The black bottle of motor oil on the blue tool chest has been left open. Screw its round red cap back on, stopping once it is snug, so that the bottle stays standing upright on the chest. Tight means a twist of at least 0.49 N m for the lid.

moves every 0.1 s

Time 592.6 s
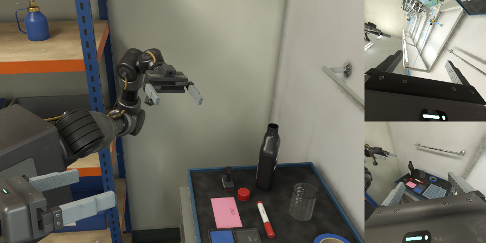C530 R465586353578519559562473427110e393602261 L496605455537508407590521538110e450660527

hold
L505500496498500505500
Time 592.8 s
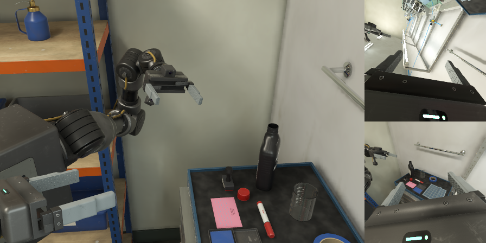C530 R465586353578519559562473427110e393602261 L496605455537508407590521538110e450660527

L514501490496499512500
L524505483494497522500
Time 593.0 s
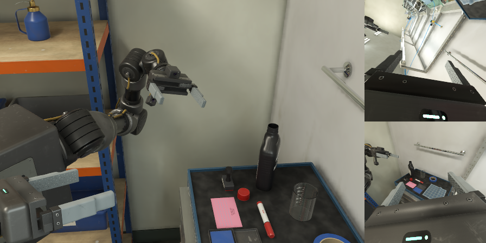C530 R465586353578519559562473427110e393602261 L500605453537509407587532538110e451659527

L532510478492495530500
L537515476492493534500e521487500
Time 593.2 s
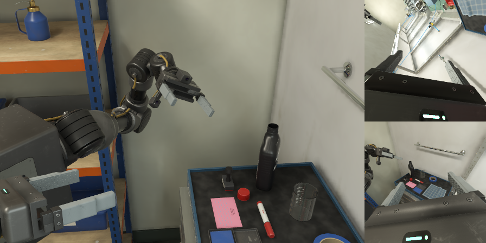C530 R465586353578519559562473427110e393602261 L507607448538512408576553538110e455656527

L538519478493491536500e522484500
L535522482495489536500e519481501
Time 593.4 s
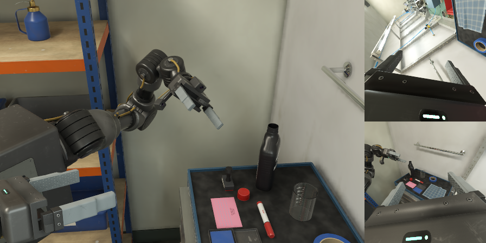C530 R465586353578519559562473427110e393602261 L515611443539518410557572539110e460653527

L534525485496488535493e517480501
L532529488497486535500e516479501
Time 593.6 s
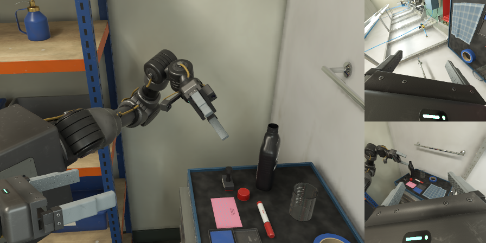C530 R465586353578519559562473427110e393602261 L520615441541523412541582540110e463649527

L531531492498484535489e517479500
L529533496499482534500e517479499
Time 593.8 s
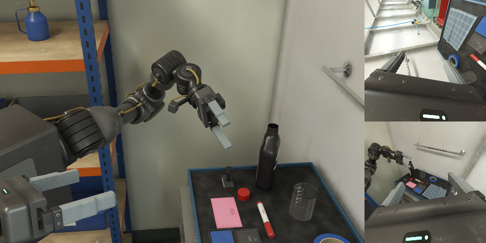C530 R465586353578519559562473427110e393602261 L528623439543534417508591542099e466645527

L527534498499481533495
L525534502500479531500
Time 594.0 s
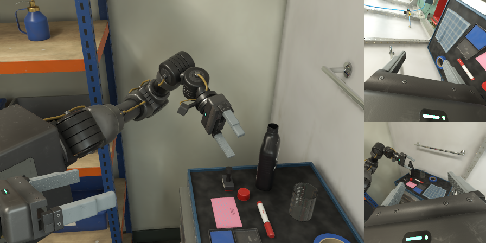C530 R465586353578519559562473427110e393602261 L533630439545544422481590540094e470641527

L522534505501478530496
L520534508501476529500e512472499
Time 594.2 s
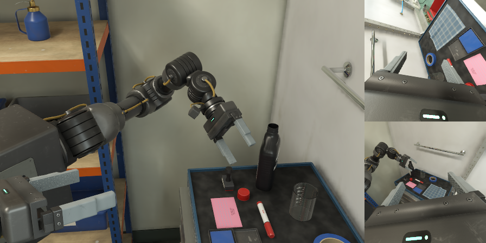C530 R465586353578519559562473427110e393602261 L537637440546554430457583535090e473636527

L518534510501474528495e509468500
L515533513501473526500e510471498
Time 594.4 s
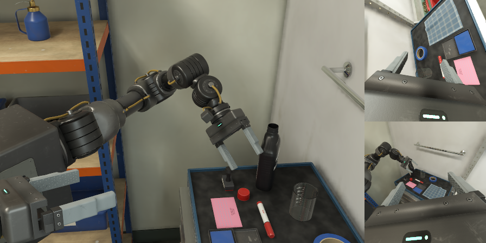C530 R465586353578519559562473427110e393602261 L541644442547564439436572526085e475630527

L513532515501471524496e512474496
Re500500500 L511531518501470523500e511475495
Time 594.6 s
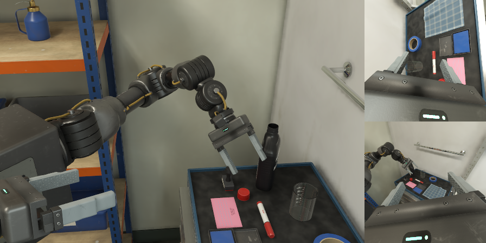C530 R465586353578519559562473427110e393602261 L544651446547572449420560511081e477625526

L509529519501469521495e511477494
L507527520501468519500e512478492
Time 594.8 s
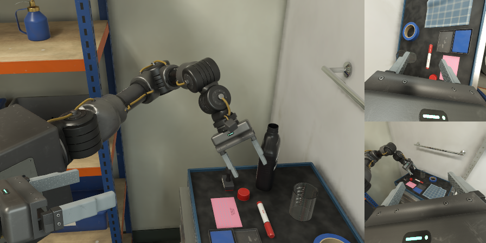C530 R465586353578519559562473427110e393602261 L546657450546579459412547492076e479620525

L506526521501467518495e513479491
L504524521501466516500e514484491
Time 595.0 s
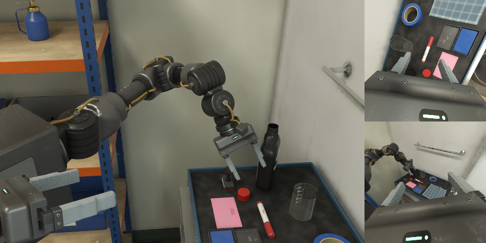C530 R465586353578519559562473427110e393602261 L547662454544585470411536472071e482615523

L502524522500465514496e513487490
L501522522500464512500e512488491
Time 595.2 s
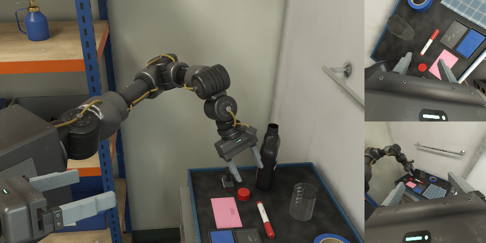C530 R465586353578519559562473427110e393602261 L547667458542589480418528450067e484613521

L500520522500464510497e512489491
L498519521499463508500e511491491
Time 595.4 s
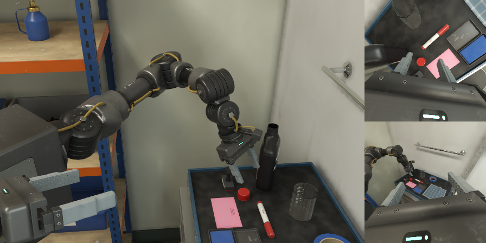C530 R465586353578519559562473427110e393602261 L547671463539592491432522430064e487610519

L498517519498463506500e509492493
L497517517497463505500e509492492
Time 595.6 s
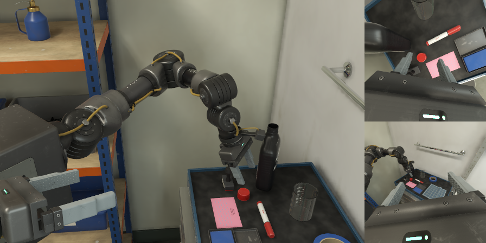C530 R465586353578519559562473427110e393602261 L547674467537593499451518415064e489608518

L497516515496463503500e509491491
L498515512495466501500e506489493
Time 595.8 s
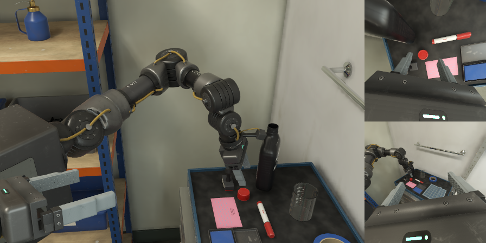C530 R465586353578519559562473427110e393602261 L546678470535594505475515404064e490607516

L498513508494471500500e503491496
L498513505495478500500e502491497
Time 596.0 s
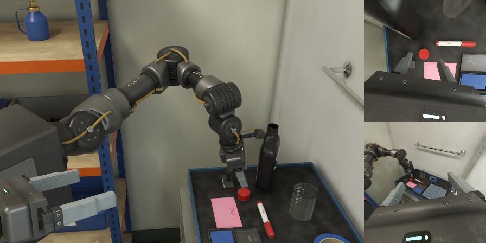C530 R465586353578519559562473427110e393602261 L546681471533594508494511401064e491605515

L499514503498488500500e503492496
L500511501e503494496
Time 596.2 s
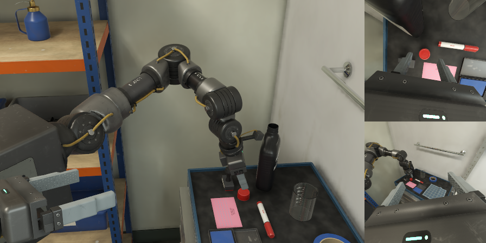C530 R465586353578519559562473427110e393602261 L546684472533594509501510400064e492603514

L500505500e500498500
hold
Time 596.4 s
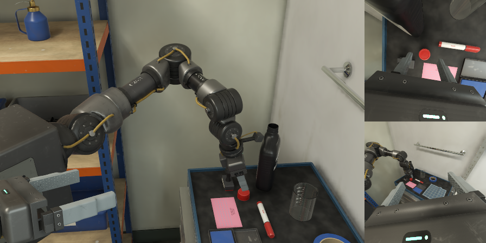C530 R465586353578519559562473427110e393602261 L546684472533594509501510400064e492603514

L499500500
hold
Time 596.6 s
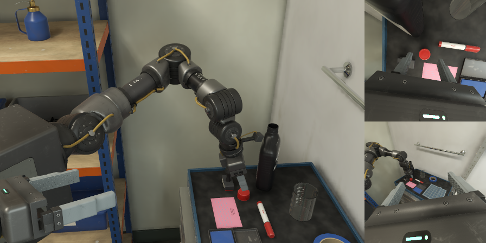C530 R465586353578519560562473427110e393602261 L546684472533594509501510400064e492603514

hold
L500501500499500501497
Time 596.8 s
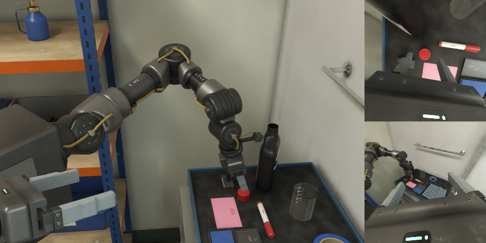C530 R465586353578519560562473427110e393602261 L546684472533594509500510400064e492603514

L501506500498500505500e502499498
L502512501497500510500e508502493
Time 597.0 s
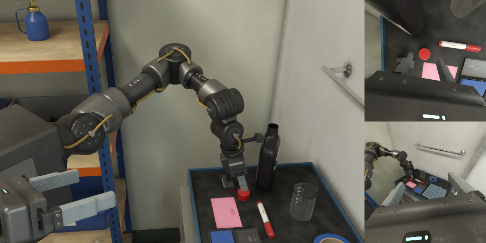C530 R465586353578519560562473427110e393602261 L546686472528596508500508400061e492603514

L504517502496500514497e512508491
L504518502496500515493e513516492
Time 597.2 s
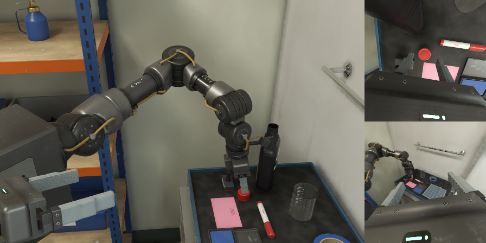C530 R465586353578519559562473427110e393602261 L547690472518598505499505400054e495604512

L502517501496500514500e513521492
L500514500497500512500e512520492
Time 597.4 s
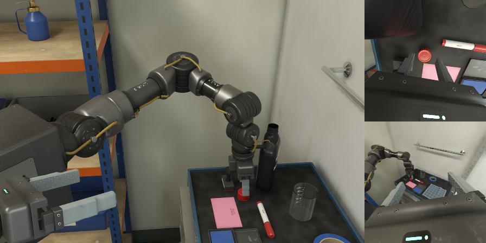C530 R466586353578519559562473427110e393602261 L547693472509600502499502400054e497608510

L499512501498500510500e510517493
L499513501499500507500e508507493
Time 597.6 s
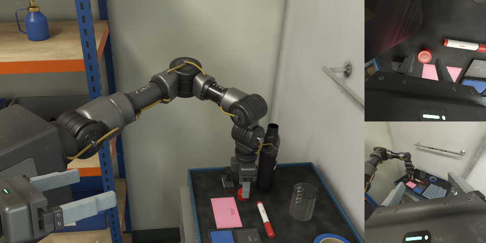C530 R465586353578519559562473427110e393602261 L547695473502600501499501400054e500612509

L500515501499499504500e505497495
L500514500e504493495
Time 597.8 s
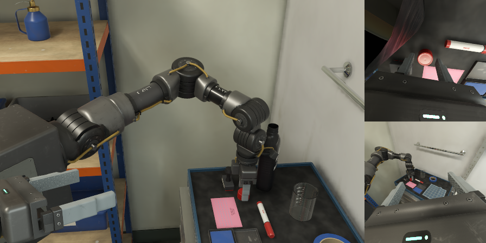C530 R465586353578519559562473427110e393602261 L547699473500600500500500400054e501611507

L500510500500500500500e502494497
L500506500e502497497
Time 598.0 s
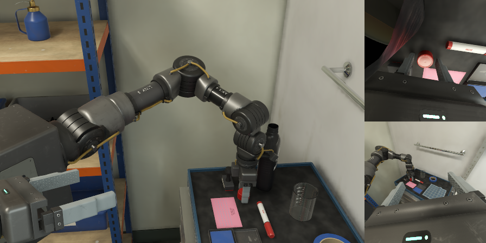C530 R465586353578519559562473427110e393602261 L547701473500600500499500400054e502610506

L500502500e500500500
Le500499500
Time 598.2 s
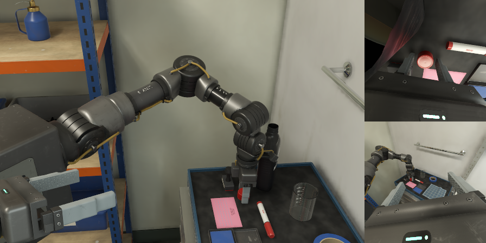C530 R465586353578519559562473427110e393602261 L547701473500600500499500400054e502610506

L500500500500500500460
L500500500500500500460
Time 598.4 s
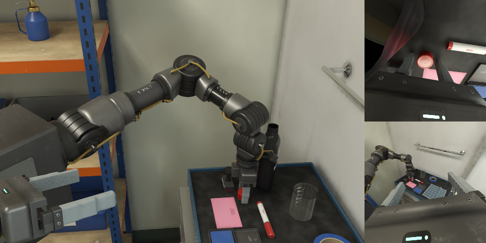C530 R465586353578519559562473427110e393602261 L547701473500600500499500400047e502609506

L500500499500500500460
L500500499500500500460
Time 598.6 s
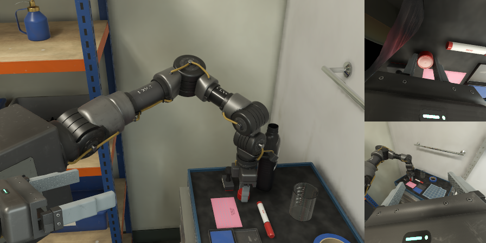C530 R465586353578519559562473427110e393602261 L547701473500600500499500400038e502609506

L500500500
hold
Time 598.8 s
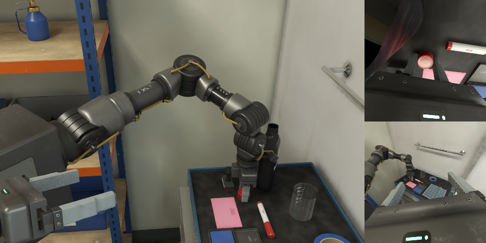C530 R465586353578519559562473427110e393602261 L547701473500600500499500400038e502609506

hold
L500488500e499490499
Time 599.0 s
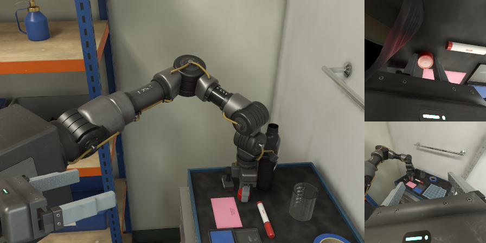C530 R465586353578519559562473427110e393602261 L547701473499600500499500400038e502609506

L501474501e496476499
L502458501500499499500e494458495
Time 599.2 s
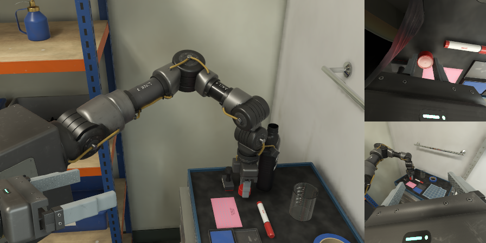C530 R466586353578519560562473427110e393602261 L548695473500600500499500400038e501605506

L502451501500497500500e492454493
L502451501500491500500e492455490
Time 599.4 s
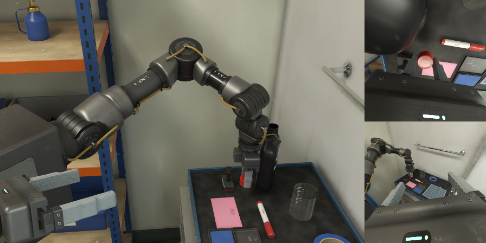C530 R465586353578519560562473427110e393602261 L548684473500600500502500400038e500596504

L503454501500485500500e492463491
L504457503500481501500e492467490
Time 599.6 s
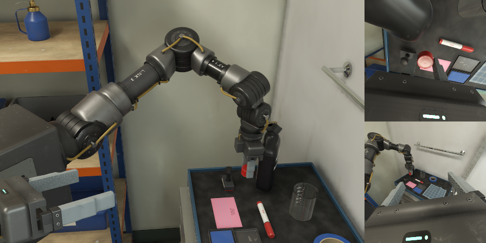C530 R465586353578519560562473427110e393602261 L549675473501600500514500401038e498587502

L506459504500481501500e493467487
L509459505500481500500e494469485
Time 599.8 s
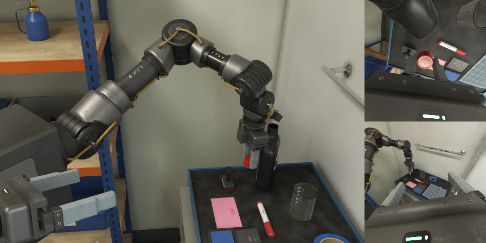C530 R465586353578519559562473427110e393602261 L550667474500600500528500404038e496581500

L513459506500481500500
L516461508500480500500
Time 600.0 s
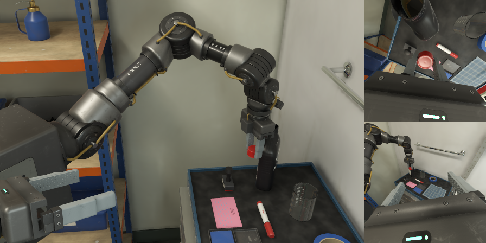C530 R465586353578519560562473427110e393602261 L553658476500600500541500409038e496576497

L520464510500481500500
L525468513500481500500
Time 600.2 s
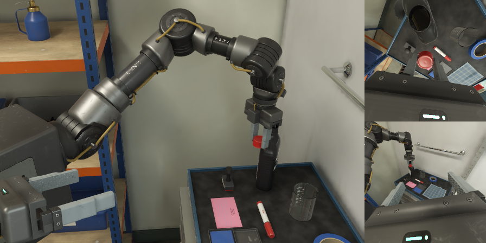C530 R465586353578519559562473427110e393602261 L557651478500600499553500415038e496572493

L528473515500481500500
L531477516501480500500
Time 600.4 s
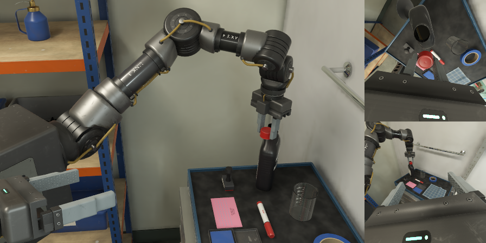C530 R465586353578519559562473427110e393602261 L563646481500600499564500423038e499570487

L533482517501481500500
L533487517501483500500
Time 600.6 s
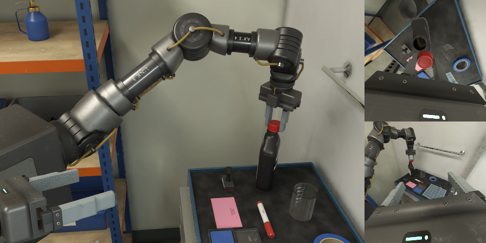C530 R465586353578519559562473427110e393602261 L570642485499600500574500432038e505571478

L531491516500484499500
L526494513500487499500
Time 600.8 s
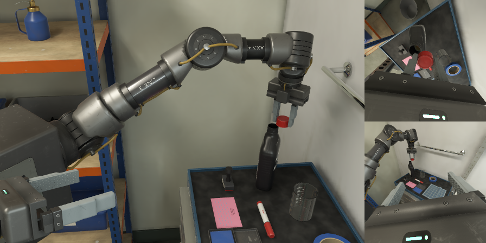C530 R465586353578519559562473427110e393602261 L576640487499600499581500441038e512575469

L519496510500490499500
L510497507
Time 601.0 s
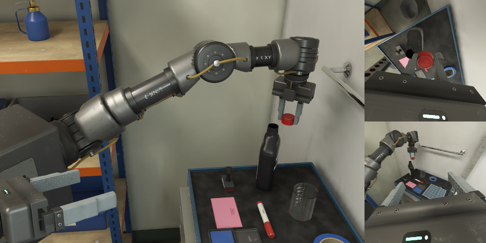C530 R466586353578519559562473427110e393602261 L579640489500600500584500446038e516581464

hold
L500499501
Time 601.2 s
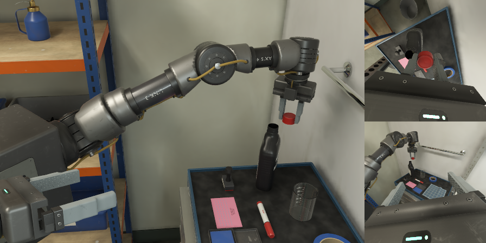C530 R465586353578519559562473427110e393602261 L580640490500600499584500446038e516582463

hold
L500500500
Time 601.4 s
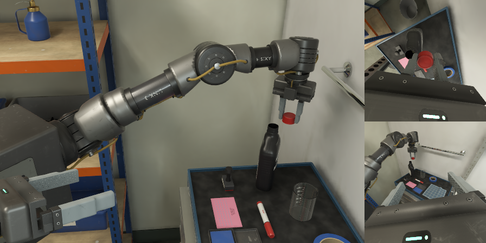C530 R465586353578519559562473427110e393602261 L580639490500600499584500446038e517582463

L495501501
L486501504
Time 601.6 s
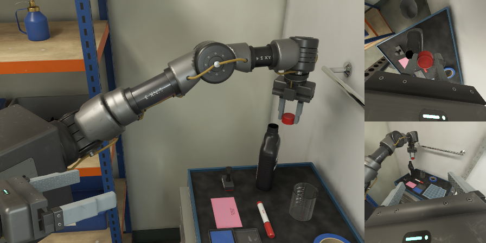C530 R466586353578519560562473427110e393602261 L579640490500600500584500446038e516581464

L479502506e484481524
L476504507e478479532
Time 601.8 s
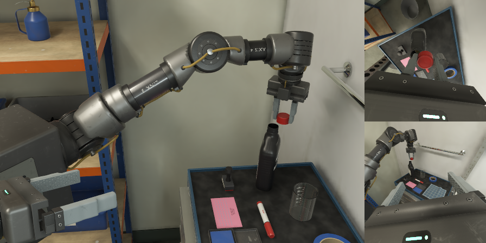C530 R466586353578519560562473427110e393602261 L574641491500600499584499446038e513578469

L480506505e480484530
L487507503e485491522
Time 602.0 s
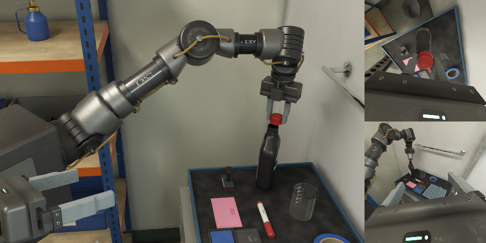C530 R465585353578519560562473427110e393603261 L570642492500600499584499446038e508574475

L493508501e492496514
L498508500
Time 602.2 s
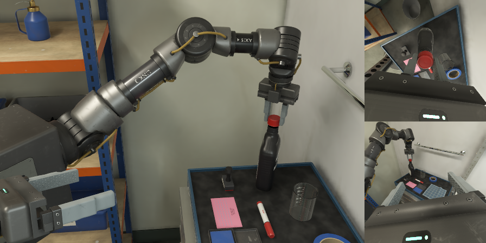C530 R465586353578519560562473427110e393602261 L569643493500600499584500446038e506573479

L500509499
L499510500
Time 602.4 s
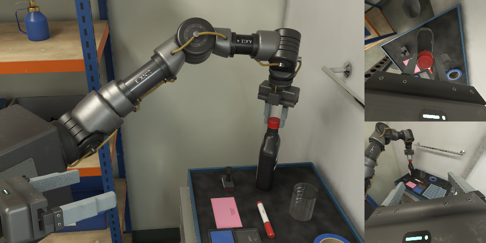C530 R465586353578519560562473427110e393602261 L569645492500600500584500446038e506574480

L499508500
L500507501500500500500
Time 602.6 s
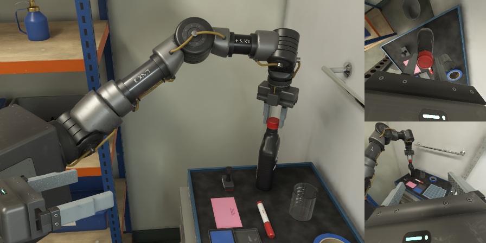C530 R465585353578519560562473427110e393602261 L569645492501600500584500446038e506574480

hold
L502507500
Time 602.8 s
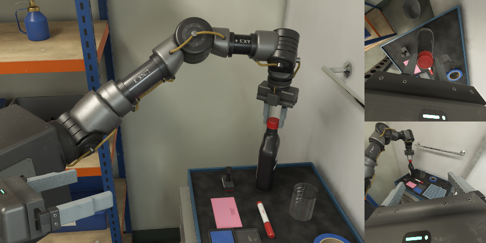C530 R465586353578519560562473427110e393602261 L569645492500600501584500446038e506574480

hold
hold
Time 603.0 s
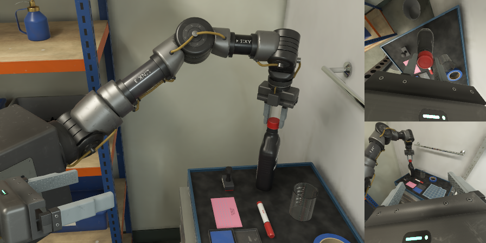C530 R465586353578519560562473427110e393602261 L569645492500600501584500446038e506574480

L501502501
L501498501
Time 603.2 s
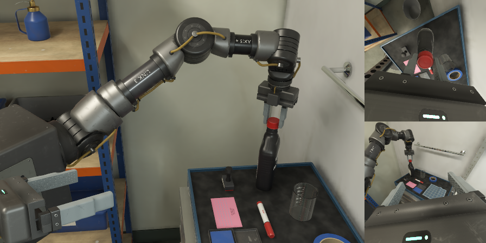C530 R465586353578519560562473427110e393602261 L569645492500600500584500446038e506574480

L501497500
L500496500
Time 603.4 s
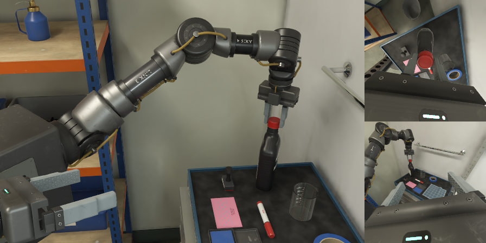C530 R466586353578519559562473427110e393602261 L569645493500600500584500446038e506574480

L498499500
L498502500
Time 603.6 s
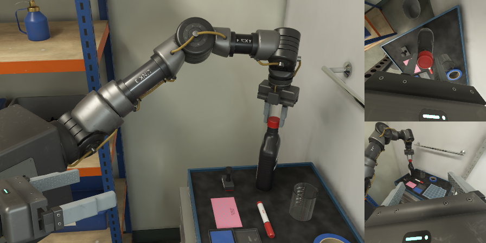C530 R465586353578519560562473427110e393602261 L569645493500600500584500446038e506574480

L499505500
L501507500
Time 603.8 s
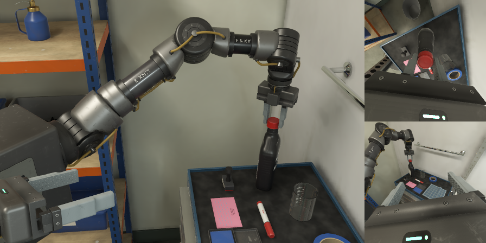C530 R465586353578519560562473427110e393602261 L569646493500600500584500446038e506574481

L501507500
hold
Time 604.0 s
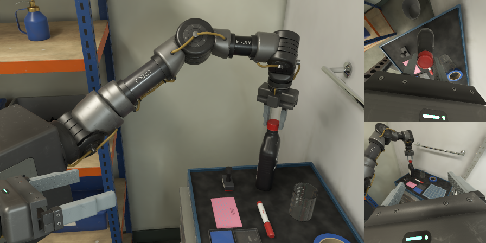C530 R466586353578519559562473427110e393602261 L569647493500600500584500446038e506575481

hold
hold
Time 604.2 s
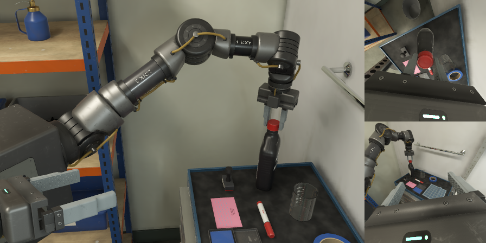C530 R466586353578519559562473427110e393602261 L569647493500600500584500446038e506575481

hold
hold
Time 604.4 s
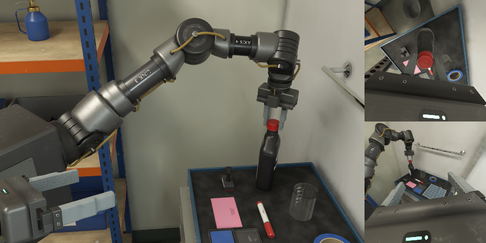C530 R465586353578519560562473427110e393602261 L569647492500600500584500446038e506575481

R500500500 L500502500
L500507500
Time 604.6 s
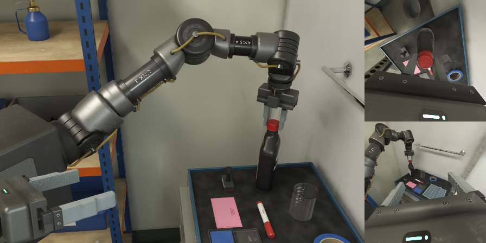C530 R465586353578519560562473427110e393602261 L569648493500600500584500446038e506575481

L500511500
L499511500
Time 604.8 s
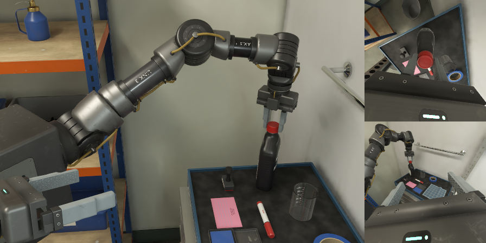C530 R465586353578519560562473427110e393602261 L569649492500600500584500446038e506576482

L500511501500510500500
L500512501500529501500
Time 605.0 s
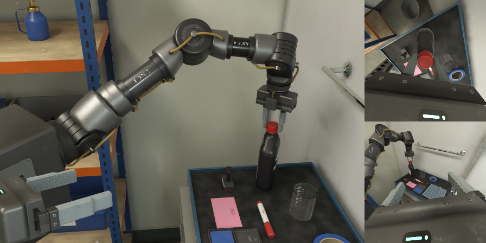C530 R464585353578519560562473427110e393602261 L569649492501600500579499439038e506576483

L501511501500546501500
L501511501500554501500
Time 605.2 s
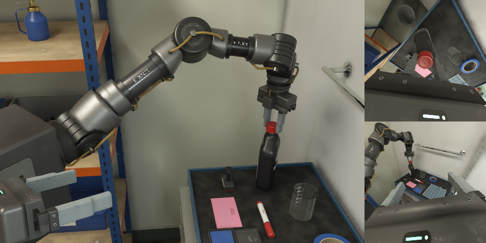C530 R464586353578519560562473427110e393602261 L569649492501600500553499415038e505574482

L501511502500552501500
L501512502500540501500
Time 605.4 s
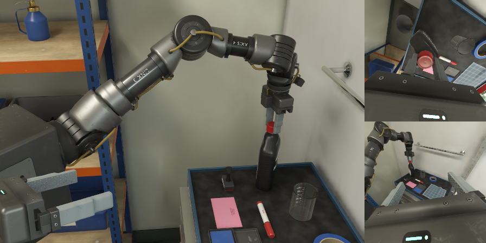C530 R465586353578519560562473427110e393603261 L569649493500600500520500402038e504573481

L501511501500527501500
L501511501500520501500
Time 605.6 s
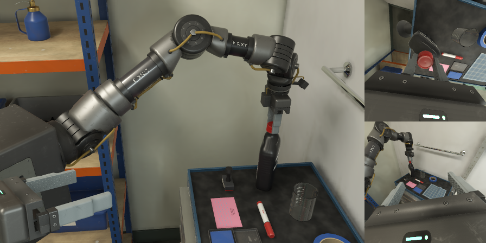C530 R464586353578519560562473427110e393602261 L569649492500600500508500400038e504572480

L501511501500518501500
L501512501500518500500
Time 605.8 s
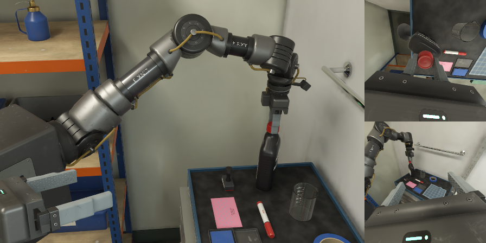C530 R465586353578519560562473427110e393602261 L569649493500600500492500400038e504571480

L500511501500518500500
L501511501500524501500
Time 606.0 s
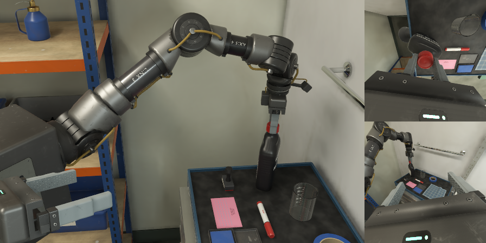C530 R464586353578519560562473427110e393602261 L569649492501600500479500402038e504570480

L501512502500536501500
L501512501500544501500
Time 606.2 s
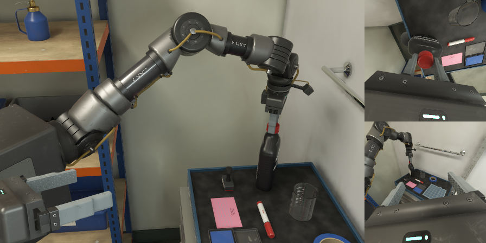C530 R464586353578519560562473427110e393602261 L569649493500600500453500412038e503569479

L501511501500538500500
L501511501500526500500
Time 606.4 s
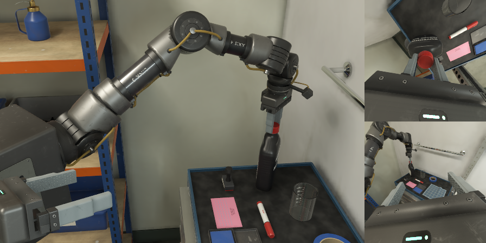C530 R464586353578519560562473427110e393602261 L569649493501600500433500425038e503568478

L501512501500520501500
L501512501500518501500
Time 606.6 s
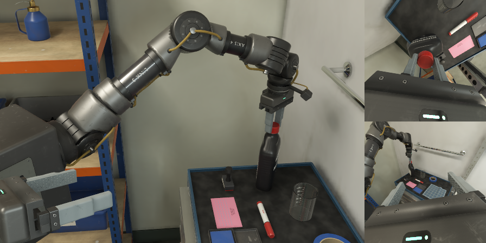C530 R464585353578519560562473427110e393602261 L569649493500600500424500435038e503568477

L501512501500518500500
L501511501500518500500
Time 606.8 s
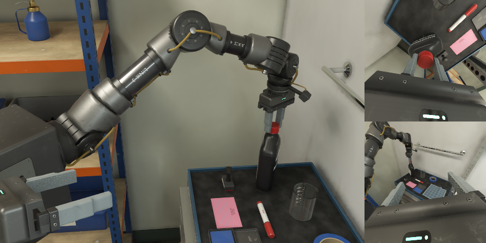C530 R464585353578519560562473427110e393602261 L569649493501600500417500445038e503567477

L501511501500525501500
L501511501500538501500
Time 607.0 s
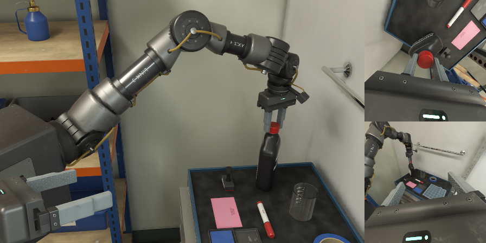C530 R464585353578519560562473427110e393602261 L569649493500600500408500461038e503567476

L501512501500549500500
L501512501500554500500
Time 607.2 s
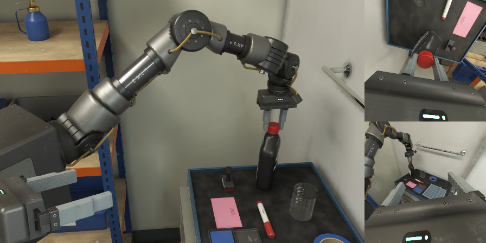C530 R464585353578519560562473427110e393602261 L569649493500600500400500497038e502566475

L501512501500554500500
L501511501500554500500
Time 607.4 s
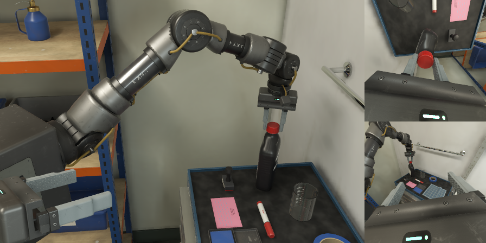C530 R464585353578519560562473427110e393602261 L569650493500600500403500525038e503565473

L501512500500554500500
L501512500500554500500
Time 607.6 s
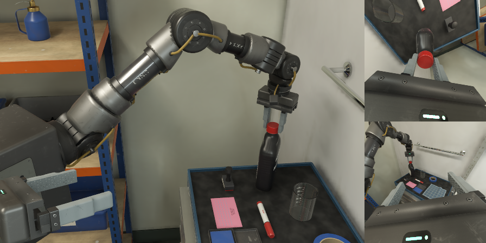C530 R465585353578519560562473427110e393602261 L569650492500600500425500567038e503564472

L501512500500554500500
L501511500500552500500
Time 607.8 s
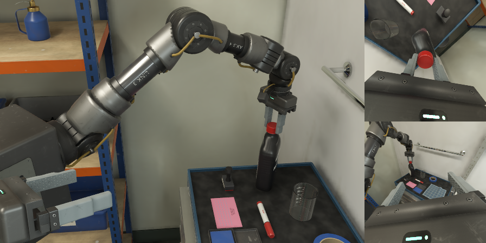C530 R464585353578519560562473427110e393602261 L569650492500600500455500589038e503563470

L501512500499548500500
L500512501499542500500
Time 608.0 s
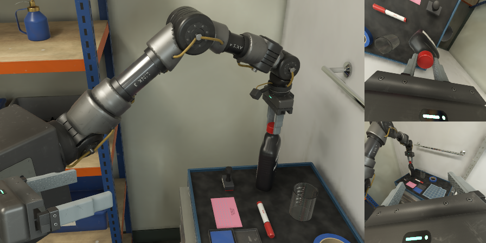C530 R465585353578519560562473427110e393602261 L569650492500600500486500599038e503563468

L500512501500534500500
L500512501500527500500
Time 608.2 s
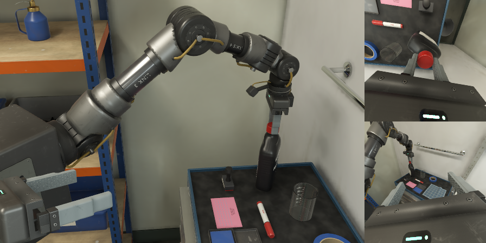C530 R464585353578519560562473427110e393602261 L569650492501600501508499600038e504563467

L500511501499523501500
L500512501499520501500
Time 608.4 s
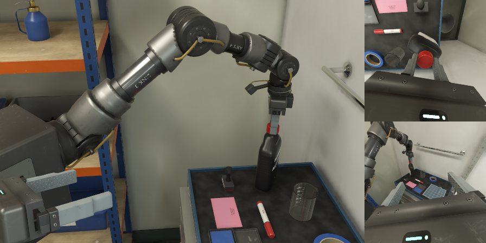C530 R464586353578519560562473427110e393602261 L569650492500600500523500597038e504563467

L501512501500516501500
L501512501500511500500
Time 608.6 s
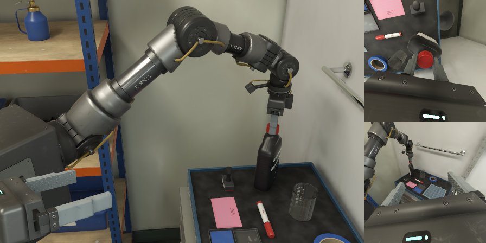C530 R464585353578519560562473427110e393602261 L569650492500600500531500595038e504563466

L502502502500496500500
hold
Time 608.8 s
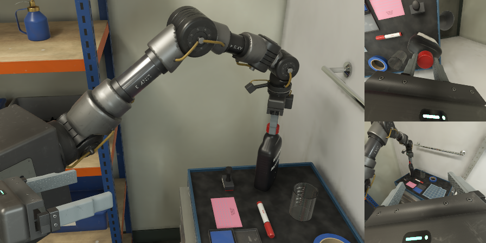C530 R465586353578519560562473427110e393602261 L569650492500600500528500596038e504563466

hold
hold
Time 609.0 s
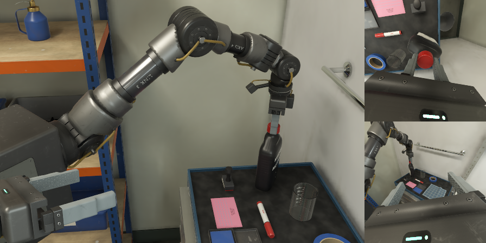C530 R465586353578519560562473427110e393602261 L570650492500600500527500596038e504563466

hold
L500498501
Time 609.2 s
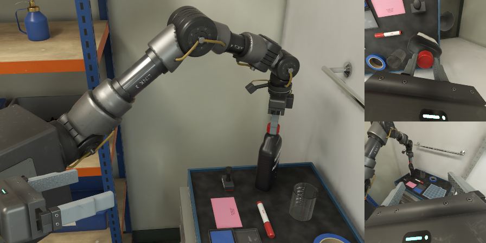C530 R465585353578519560562473427110e393602261 L569650492501600500527500596038e504563466

L501495501500501501500
L501494501500505501500
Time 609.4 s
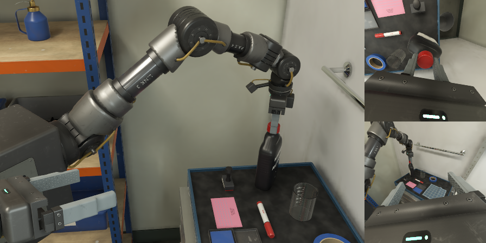C530 R466586353578519560562473427110e393602261 L570649493500600500528500596038e504563466

L500494500500509500500
L498495501500513499500
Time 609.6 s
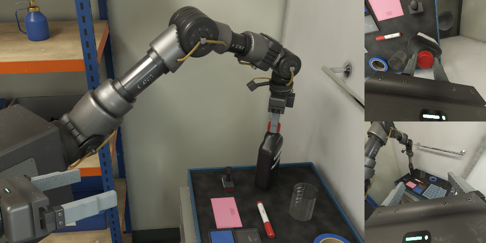C530 R466586353578519560562473427110e393602261 L570649493500600500535500594038e504563466

L498496502500517499500
L498498503500519500500
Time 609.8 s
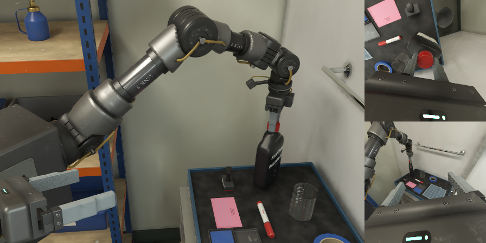C530 R465586353578519560562473427110e393602261 L570648493500600500547500588038e504563466

L499498505500520500500
L499498507500519500500
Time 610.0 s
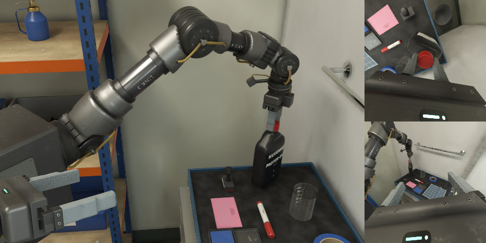C530 R466586353578519559562473427110e393602261 L570648495500600500559500581038e504563466

L499498507500519500500
L498497507500519500500
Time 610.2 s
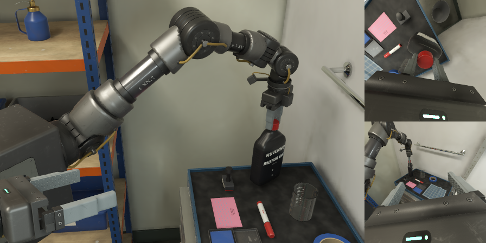C530 R466586353578519559562473427110e393602261 L570649496500600500570500572038e505564466

L498496507500519500500
L498497508500518500500
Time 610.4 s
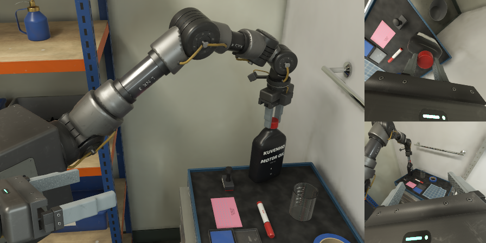C530 R465586353578519560562473427110e393602261 L569648498500600500579500562038e505564467

L498498507500519500500
L498499507500519500500
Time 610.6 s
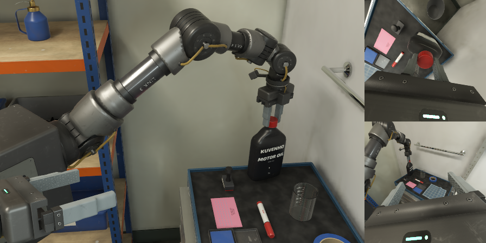C530 R466586353578519559562473427110e393602261 L569648499500600500586500550038e505565467

L499498506500519500500
L499499506500519500500
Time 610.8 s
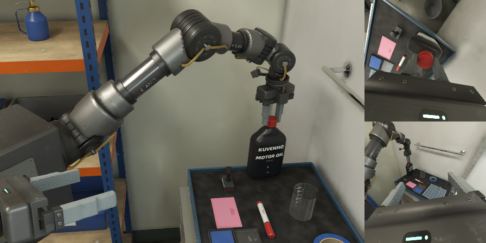C530 R466586353578519559562473427110e393602261 L569648501500600500592500538038e506566468

L499500504500519500500
L498502503500519500500
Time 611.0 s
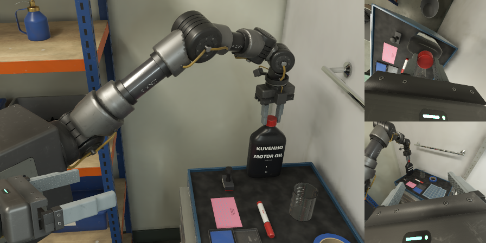C530 R465586353578519559562473427110e393602261 L569649501500600500597500525038e506567468

L498502502500518500500
L499501501500511500500
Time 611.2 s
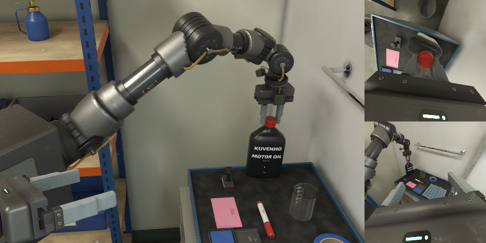C530 R466586353578519559562473427110e393602261 L569650502500600500599500513038e507568468

hold
hold
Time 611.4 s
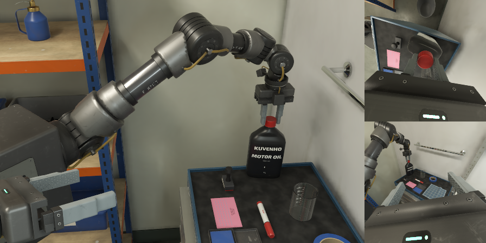C530 R465586353578519560562473427110e393602261 L569650502500600500599500512038e507568469

L499498500500500500500
hold
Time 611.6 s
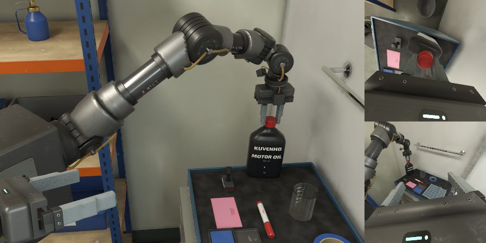C530 R465586353578519560562473427110e393602261 L569650502500600500599500512038e507568469

L500500500500502500500
L501503499500504500500
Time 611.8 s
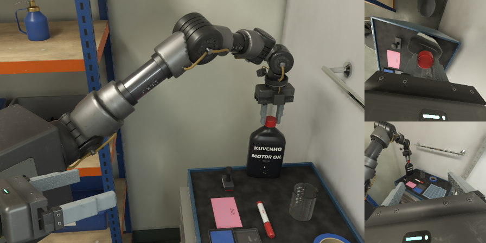C530 R465586353578519560562473427110e393602261 L569650502500600500599500510038e507568469

L501505499500507500500
L502508500500509500500
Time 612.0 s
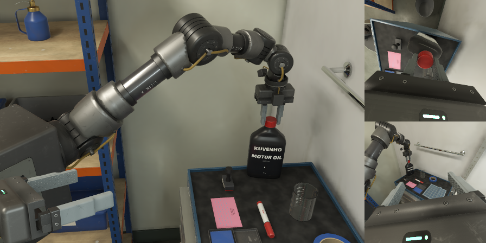C530 R465586353578519560562473427110e393602261 L569650501501600500600499505038e508569469

L503511501500510501500
L504514502500510501500
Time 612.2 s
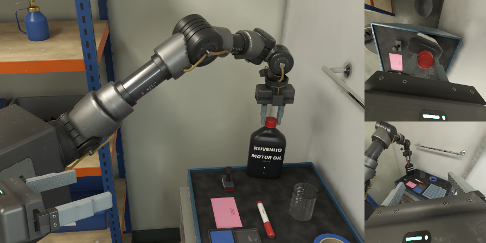C530 R464585353578519560562473427110e393602261 L569650501500600500600500499038e508570469

L505517502500511500500
L506518503500511500500
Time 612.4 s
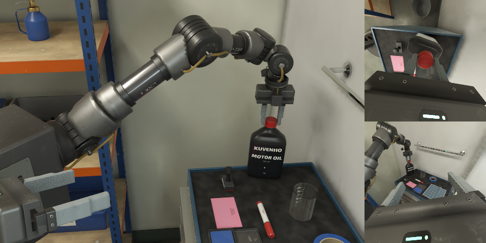C530 R464585352578518560562473427110e393602261 L569650501501600500600499492038e509571469

L506520503500509501500
L505521504500506501500
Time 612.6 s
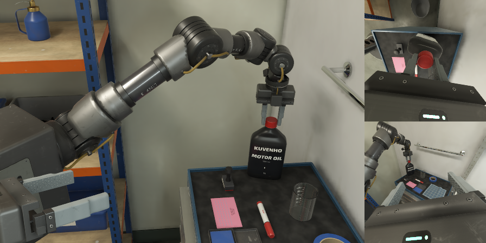C530 R463585352578518560562473427110e393602261 L569650501501600500599499487038e509571469

L505522504500505501500
L505522504500505501500
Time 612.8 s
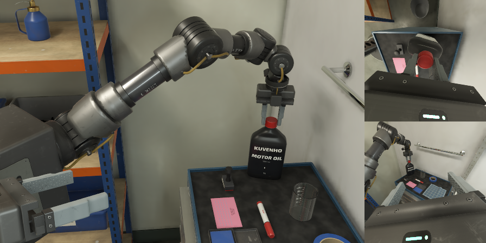C530 R463585352578518560562473427110e393603261 L569650501501600501599499485038e509572469

L505522504499505501500
L505523504499505501500
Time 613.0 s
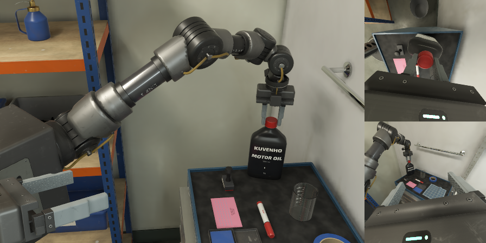C530 R463585352578518560562473427110e393603261 L569650501501600501598499482038e509572469

L505523504499505501500
R508501504 L506504503500499501500
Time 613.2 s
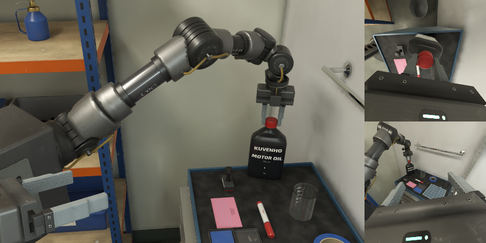C530 R463585352578518560562473427110e393603261 L570650501501600501598499481038e509572469

hold
hold
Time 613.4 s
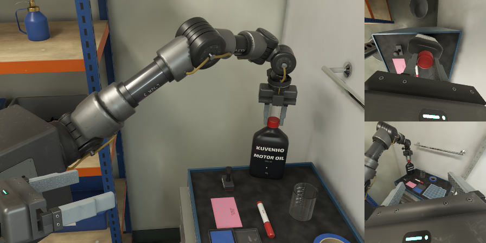C530 R466586353578519559562473427110e393603261 L572650501500600500598500482038e509571469

R500500500
L498505501500500500500
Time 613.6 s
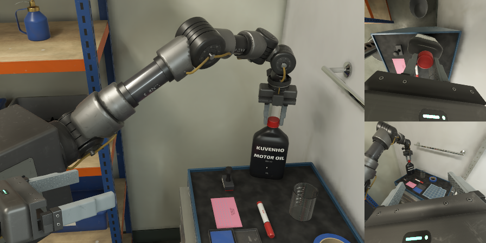C530 R465586353578519560562473427110e393603261 L571650501501600500598499482038e509571469

hold
hold
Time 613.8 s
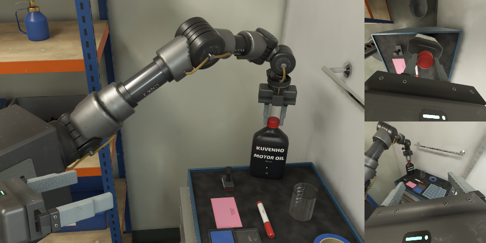C530 R465586353578519559562473427110e393603261 L571650501501600500598499482038e509571469

L498503500
L497501498
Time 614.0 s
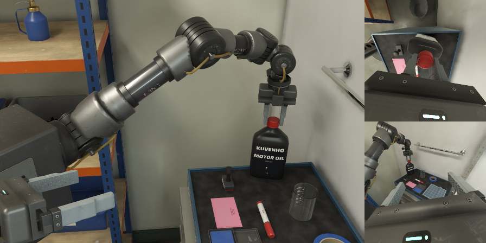C530 R465586353578519560562473427110e393603261 L571650501501600500598499482038e509571469

L497496498
L498491498500499501500
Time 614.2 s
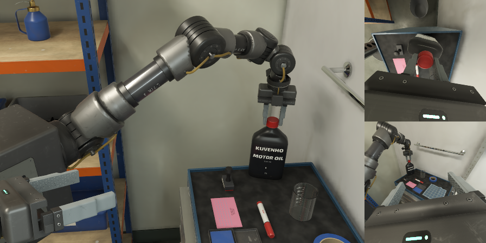C530 R465586353578519560562473427110e393603261 L571649501500600500598500483038e509570468

L499489499500496501500
L499492498500491500500
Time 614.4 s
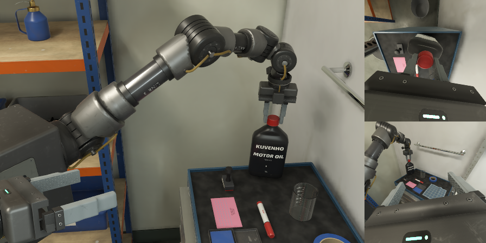C530 R466586353578519560562473427110e393603261 L571648501499600500599501486038e508570468

L498495498500486500500
L498497497500483500500
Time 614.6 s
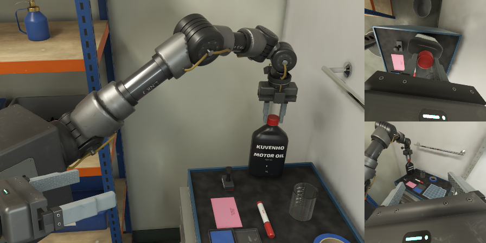C530 R465586353578519560562473427110e393603261 L570647500499600500600501497038e508569469

L499498496500481500500
L499498494500481499500
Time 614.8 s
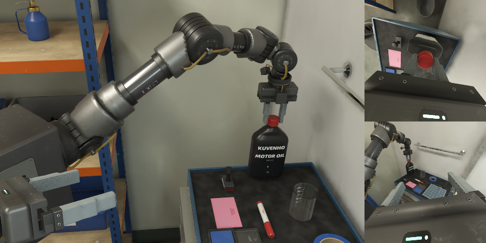C530 R465586353578519559562473427110e393603261 L570647500499600500599501511038e507568468

L498497494500480499500
L497497494500480500500
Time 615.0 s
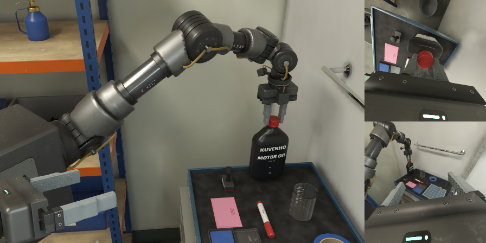C530 R466586353578519559562473427110e393603261 L570647499500600500598500521038e506567467

L497498493500481500500
L498498492500481500500
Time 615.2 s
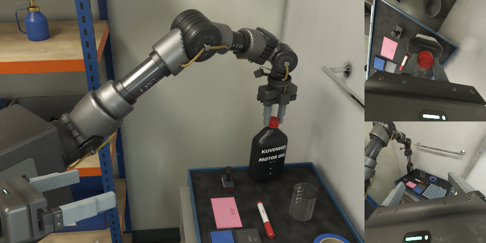C530 R465586353578519559562473427110e393603261 L570647497500600500593500538038e506566467

L498498493500480500500
L498498493500480500500
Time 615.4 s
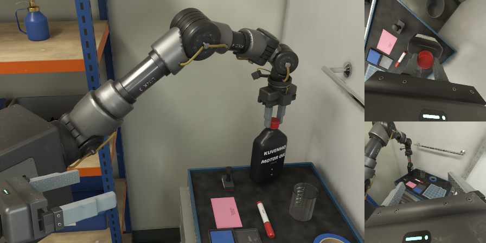C530 R466586353578519559562473427110e393603261 L570647496500600500586500551038e505564466

L498498494500481500500
L498497494500481500500
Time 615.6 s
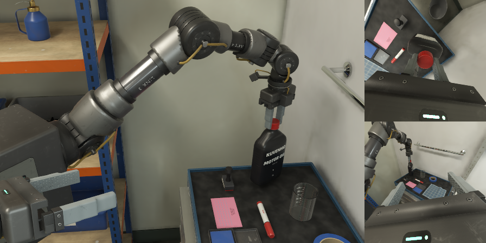C530 R465586353578519560562473427110e393603261 L569647494500600500578501562038e505564466

L498497494500481500500
L498498495500481500500
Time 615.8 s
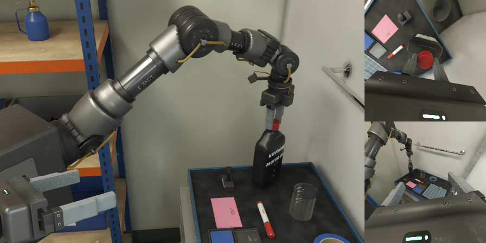C530 R465586353578519560562473427110e393603261 L569647493500600500569500572038e504563465

L498501496500481500500
L499504498500482500500
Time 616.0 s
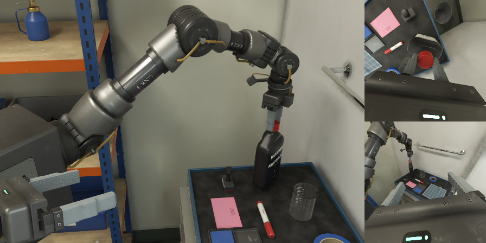C530 R465586353578519560562473427110e393603261 L569648493500600499561501579038e504562465

L499506499501488500500
L499506500
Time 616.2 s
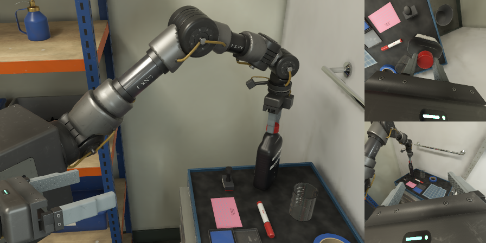C530 R465586353578519560562473427110e393603261 L569650493500600500552500585038e504563466

L499502500500499500500
L499501500
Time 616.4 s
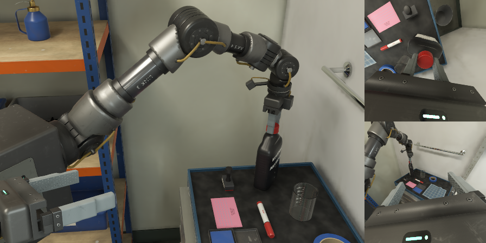C530 R465586353578519560562473427110e393603261 L569650493500600500552500585038e504563465

hold
hold
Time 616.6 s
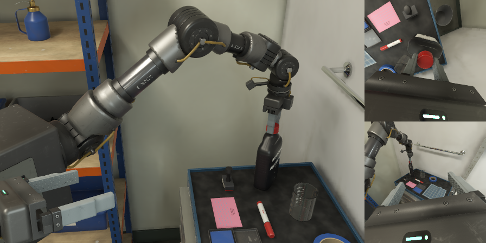C530 R465586353578519560562473427110e393603261 L569650493500600500552500585038e504563465

hold
L500499500500500500500
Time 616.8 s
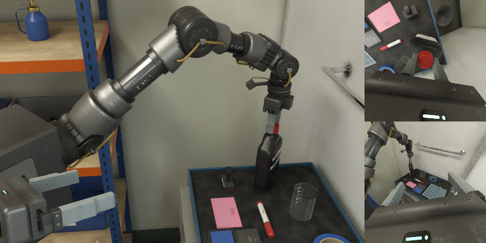C530 R465586353578519560562473427110e393603261 L569650493500600500552500585038e504563465

hold
hold
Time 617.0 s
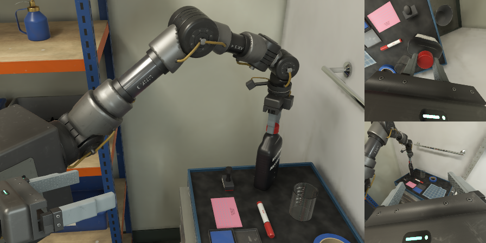C530 R465586353578519560562473427110e393603261 L569650493500600500552500585038e504563465

hold
L499498500
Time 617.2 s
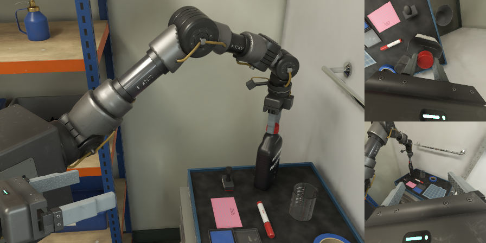C530 R465586353578519560562473427110e393603261 L569650493500600500552500585038e504563465

hold
hold
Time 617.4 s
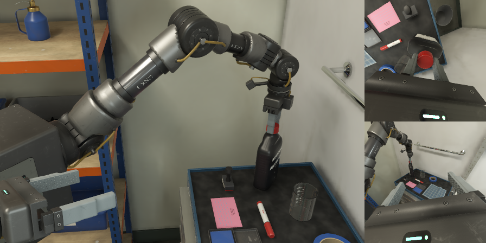C530 R465586353578519560562473427110e393603261 L569650493500600500552500585038e504563465

hold
L500500500500500500521
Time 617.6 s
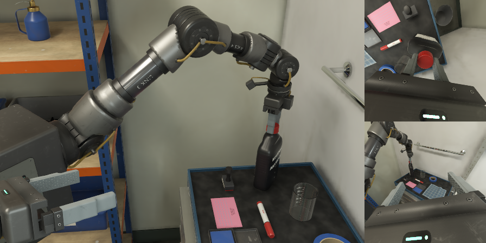C530 R465586353578519560562473427110e393603261 L569650493500600500552500585038e504563465

hold
hold
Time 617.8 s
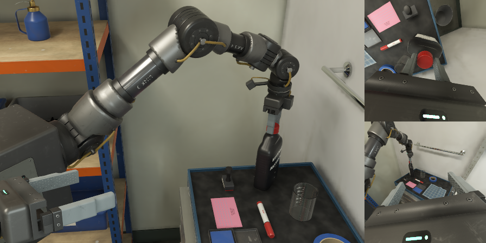C530 R465586353578519560562473427110e393603261 L569650493500600500552500585050e504563465

hold
hold
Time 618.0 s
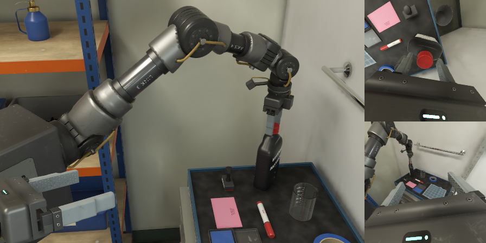C530 R465586353578519560562473427110e393603261 L569650493500600500552500585059e504563465

hold
L499498499
L499493499
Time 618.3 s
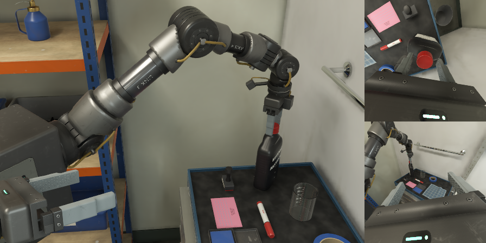C530 R465586353578519560562473427110e393603261 L569650493500600500552500585059e504563465

L498487499
L495478499501500497500
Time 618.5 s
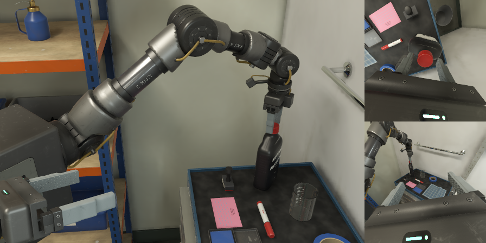C530 R465586353578519560562473427110e393603261 L569647492500600500552500585059e503562465

L492475497501500495500
L487479495502500493500e471472505
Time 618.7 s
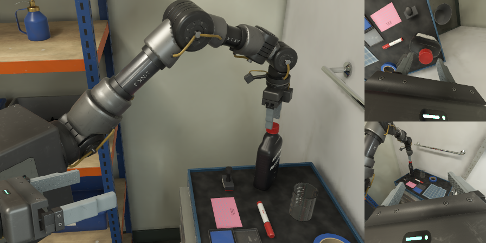C530 R466586353578519560562473427110e393603261 L568642492503600501552497585059e500557464

L483487494503500493500e466474517
L481491493503500493500e466478522
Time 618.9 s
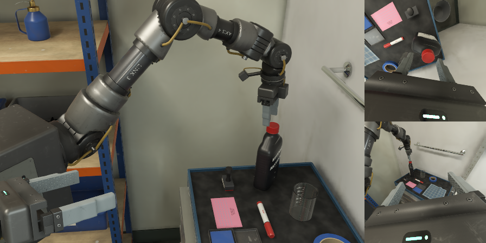C530 R465586353578519560562473427110e393603261 L564639491509600503552493585059e493552467

L479492493503500492500e464482524
L476492492504500490500e460484529
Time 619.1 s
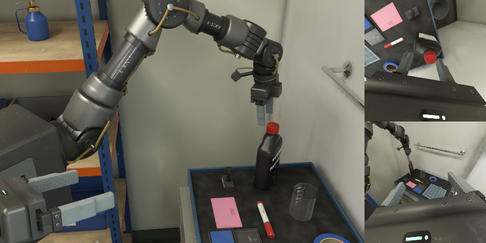C530 R465586353578519560562473427110e393603261 L560638489515599505551489585059e486548472

L476491492505501490500e461488530
L479491493504501491500e468492525
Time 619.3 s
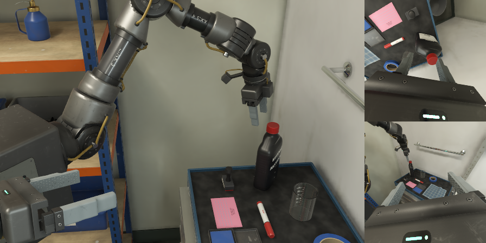C530 R465586353578519560562473427110e393603261 L555636488522597508550482585059e477545478

L486494494502500494500e479496516
L494498497e491499507
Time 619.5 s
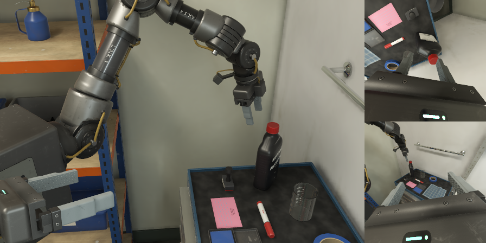C530 R465586353578519560562473427110e393603261 L552634487527596510549478584059e472544482

Le499500502
hold
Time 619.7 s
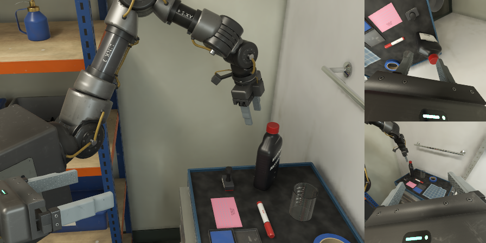C530 R465586353578519560562473427110e393603261 L551634486528596510549477584059e472544483

hold
hold
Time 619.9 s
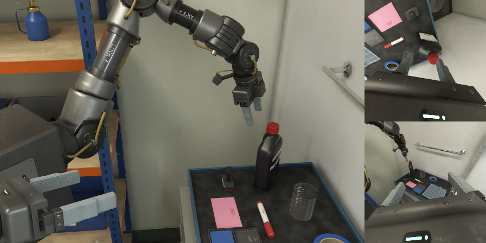C530 R466586353578519559562473427110e393603261 L552635486527596510549478584059e472544483

hold
hold
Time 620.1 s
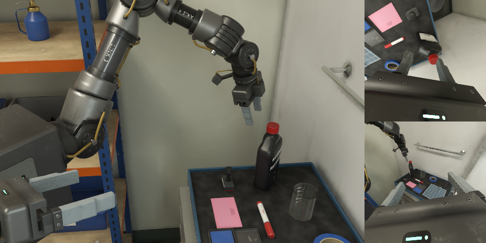C530 R465586353578519560562473427110e393603261 L552635486527596510549478584059e472544483

hold
hold
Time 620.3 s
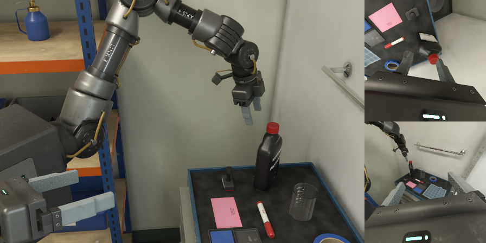C530 R465586353578519560562473427110e393603261 L552635486527596510549478584059e472544483

hold
hold
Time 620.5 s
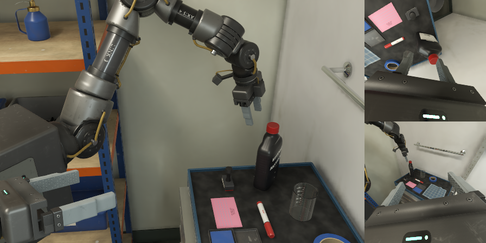C530 R465586353578519560562473427110e393603261 L552635486527596510549478584059e472544483

L499499500
hold
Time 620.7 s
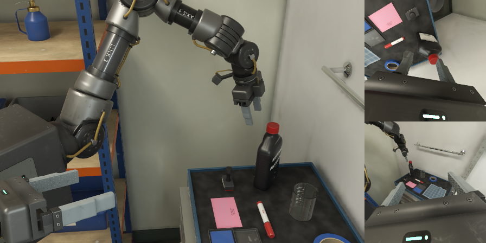C530 R465586353578519560562473427110e393603261 L552635486527596510549478584059e472544483

hold
hold
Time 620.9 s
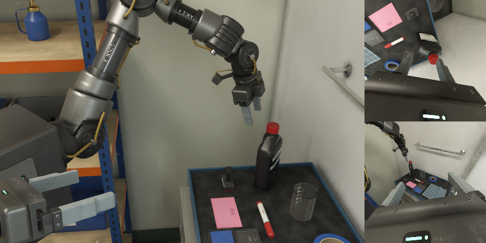C530 R465586353578519560562473427110e393603261 L552635486527596510549478584059e472544483

done
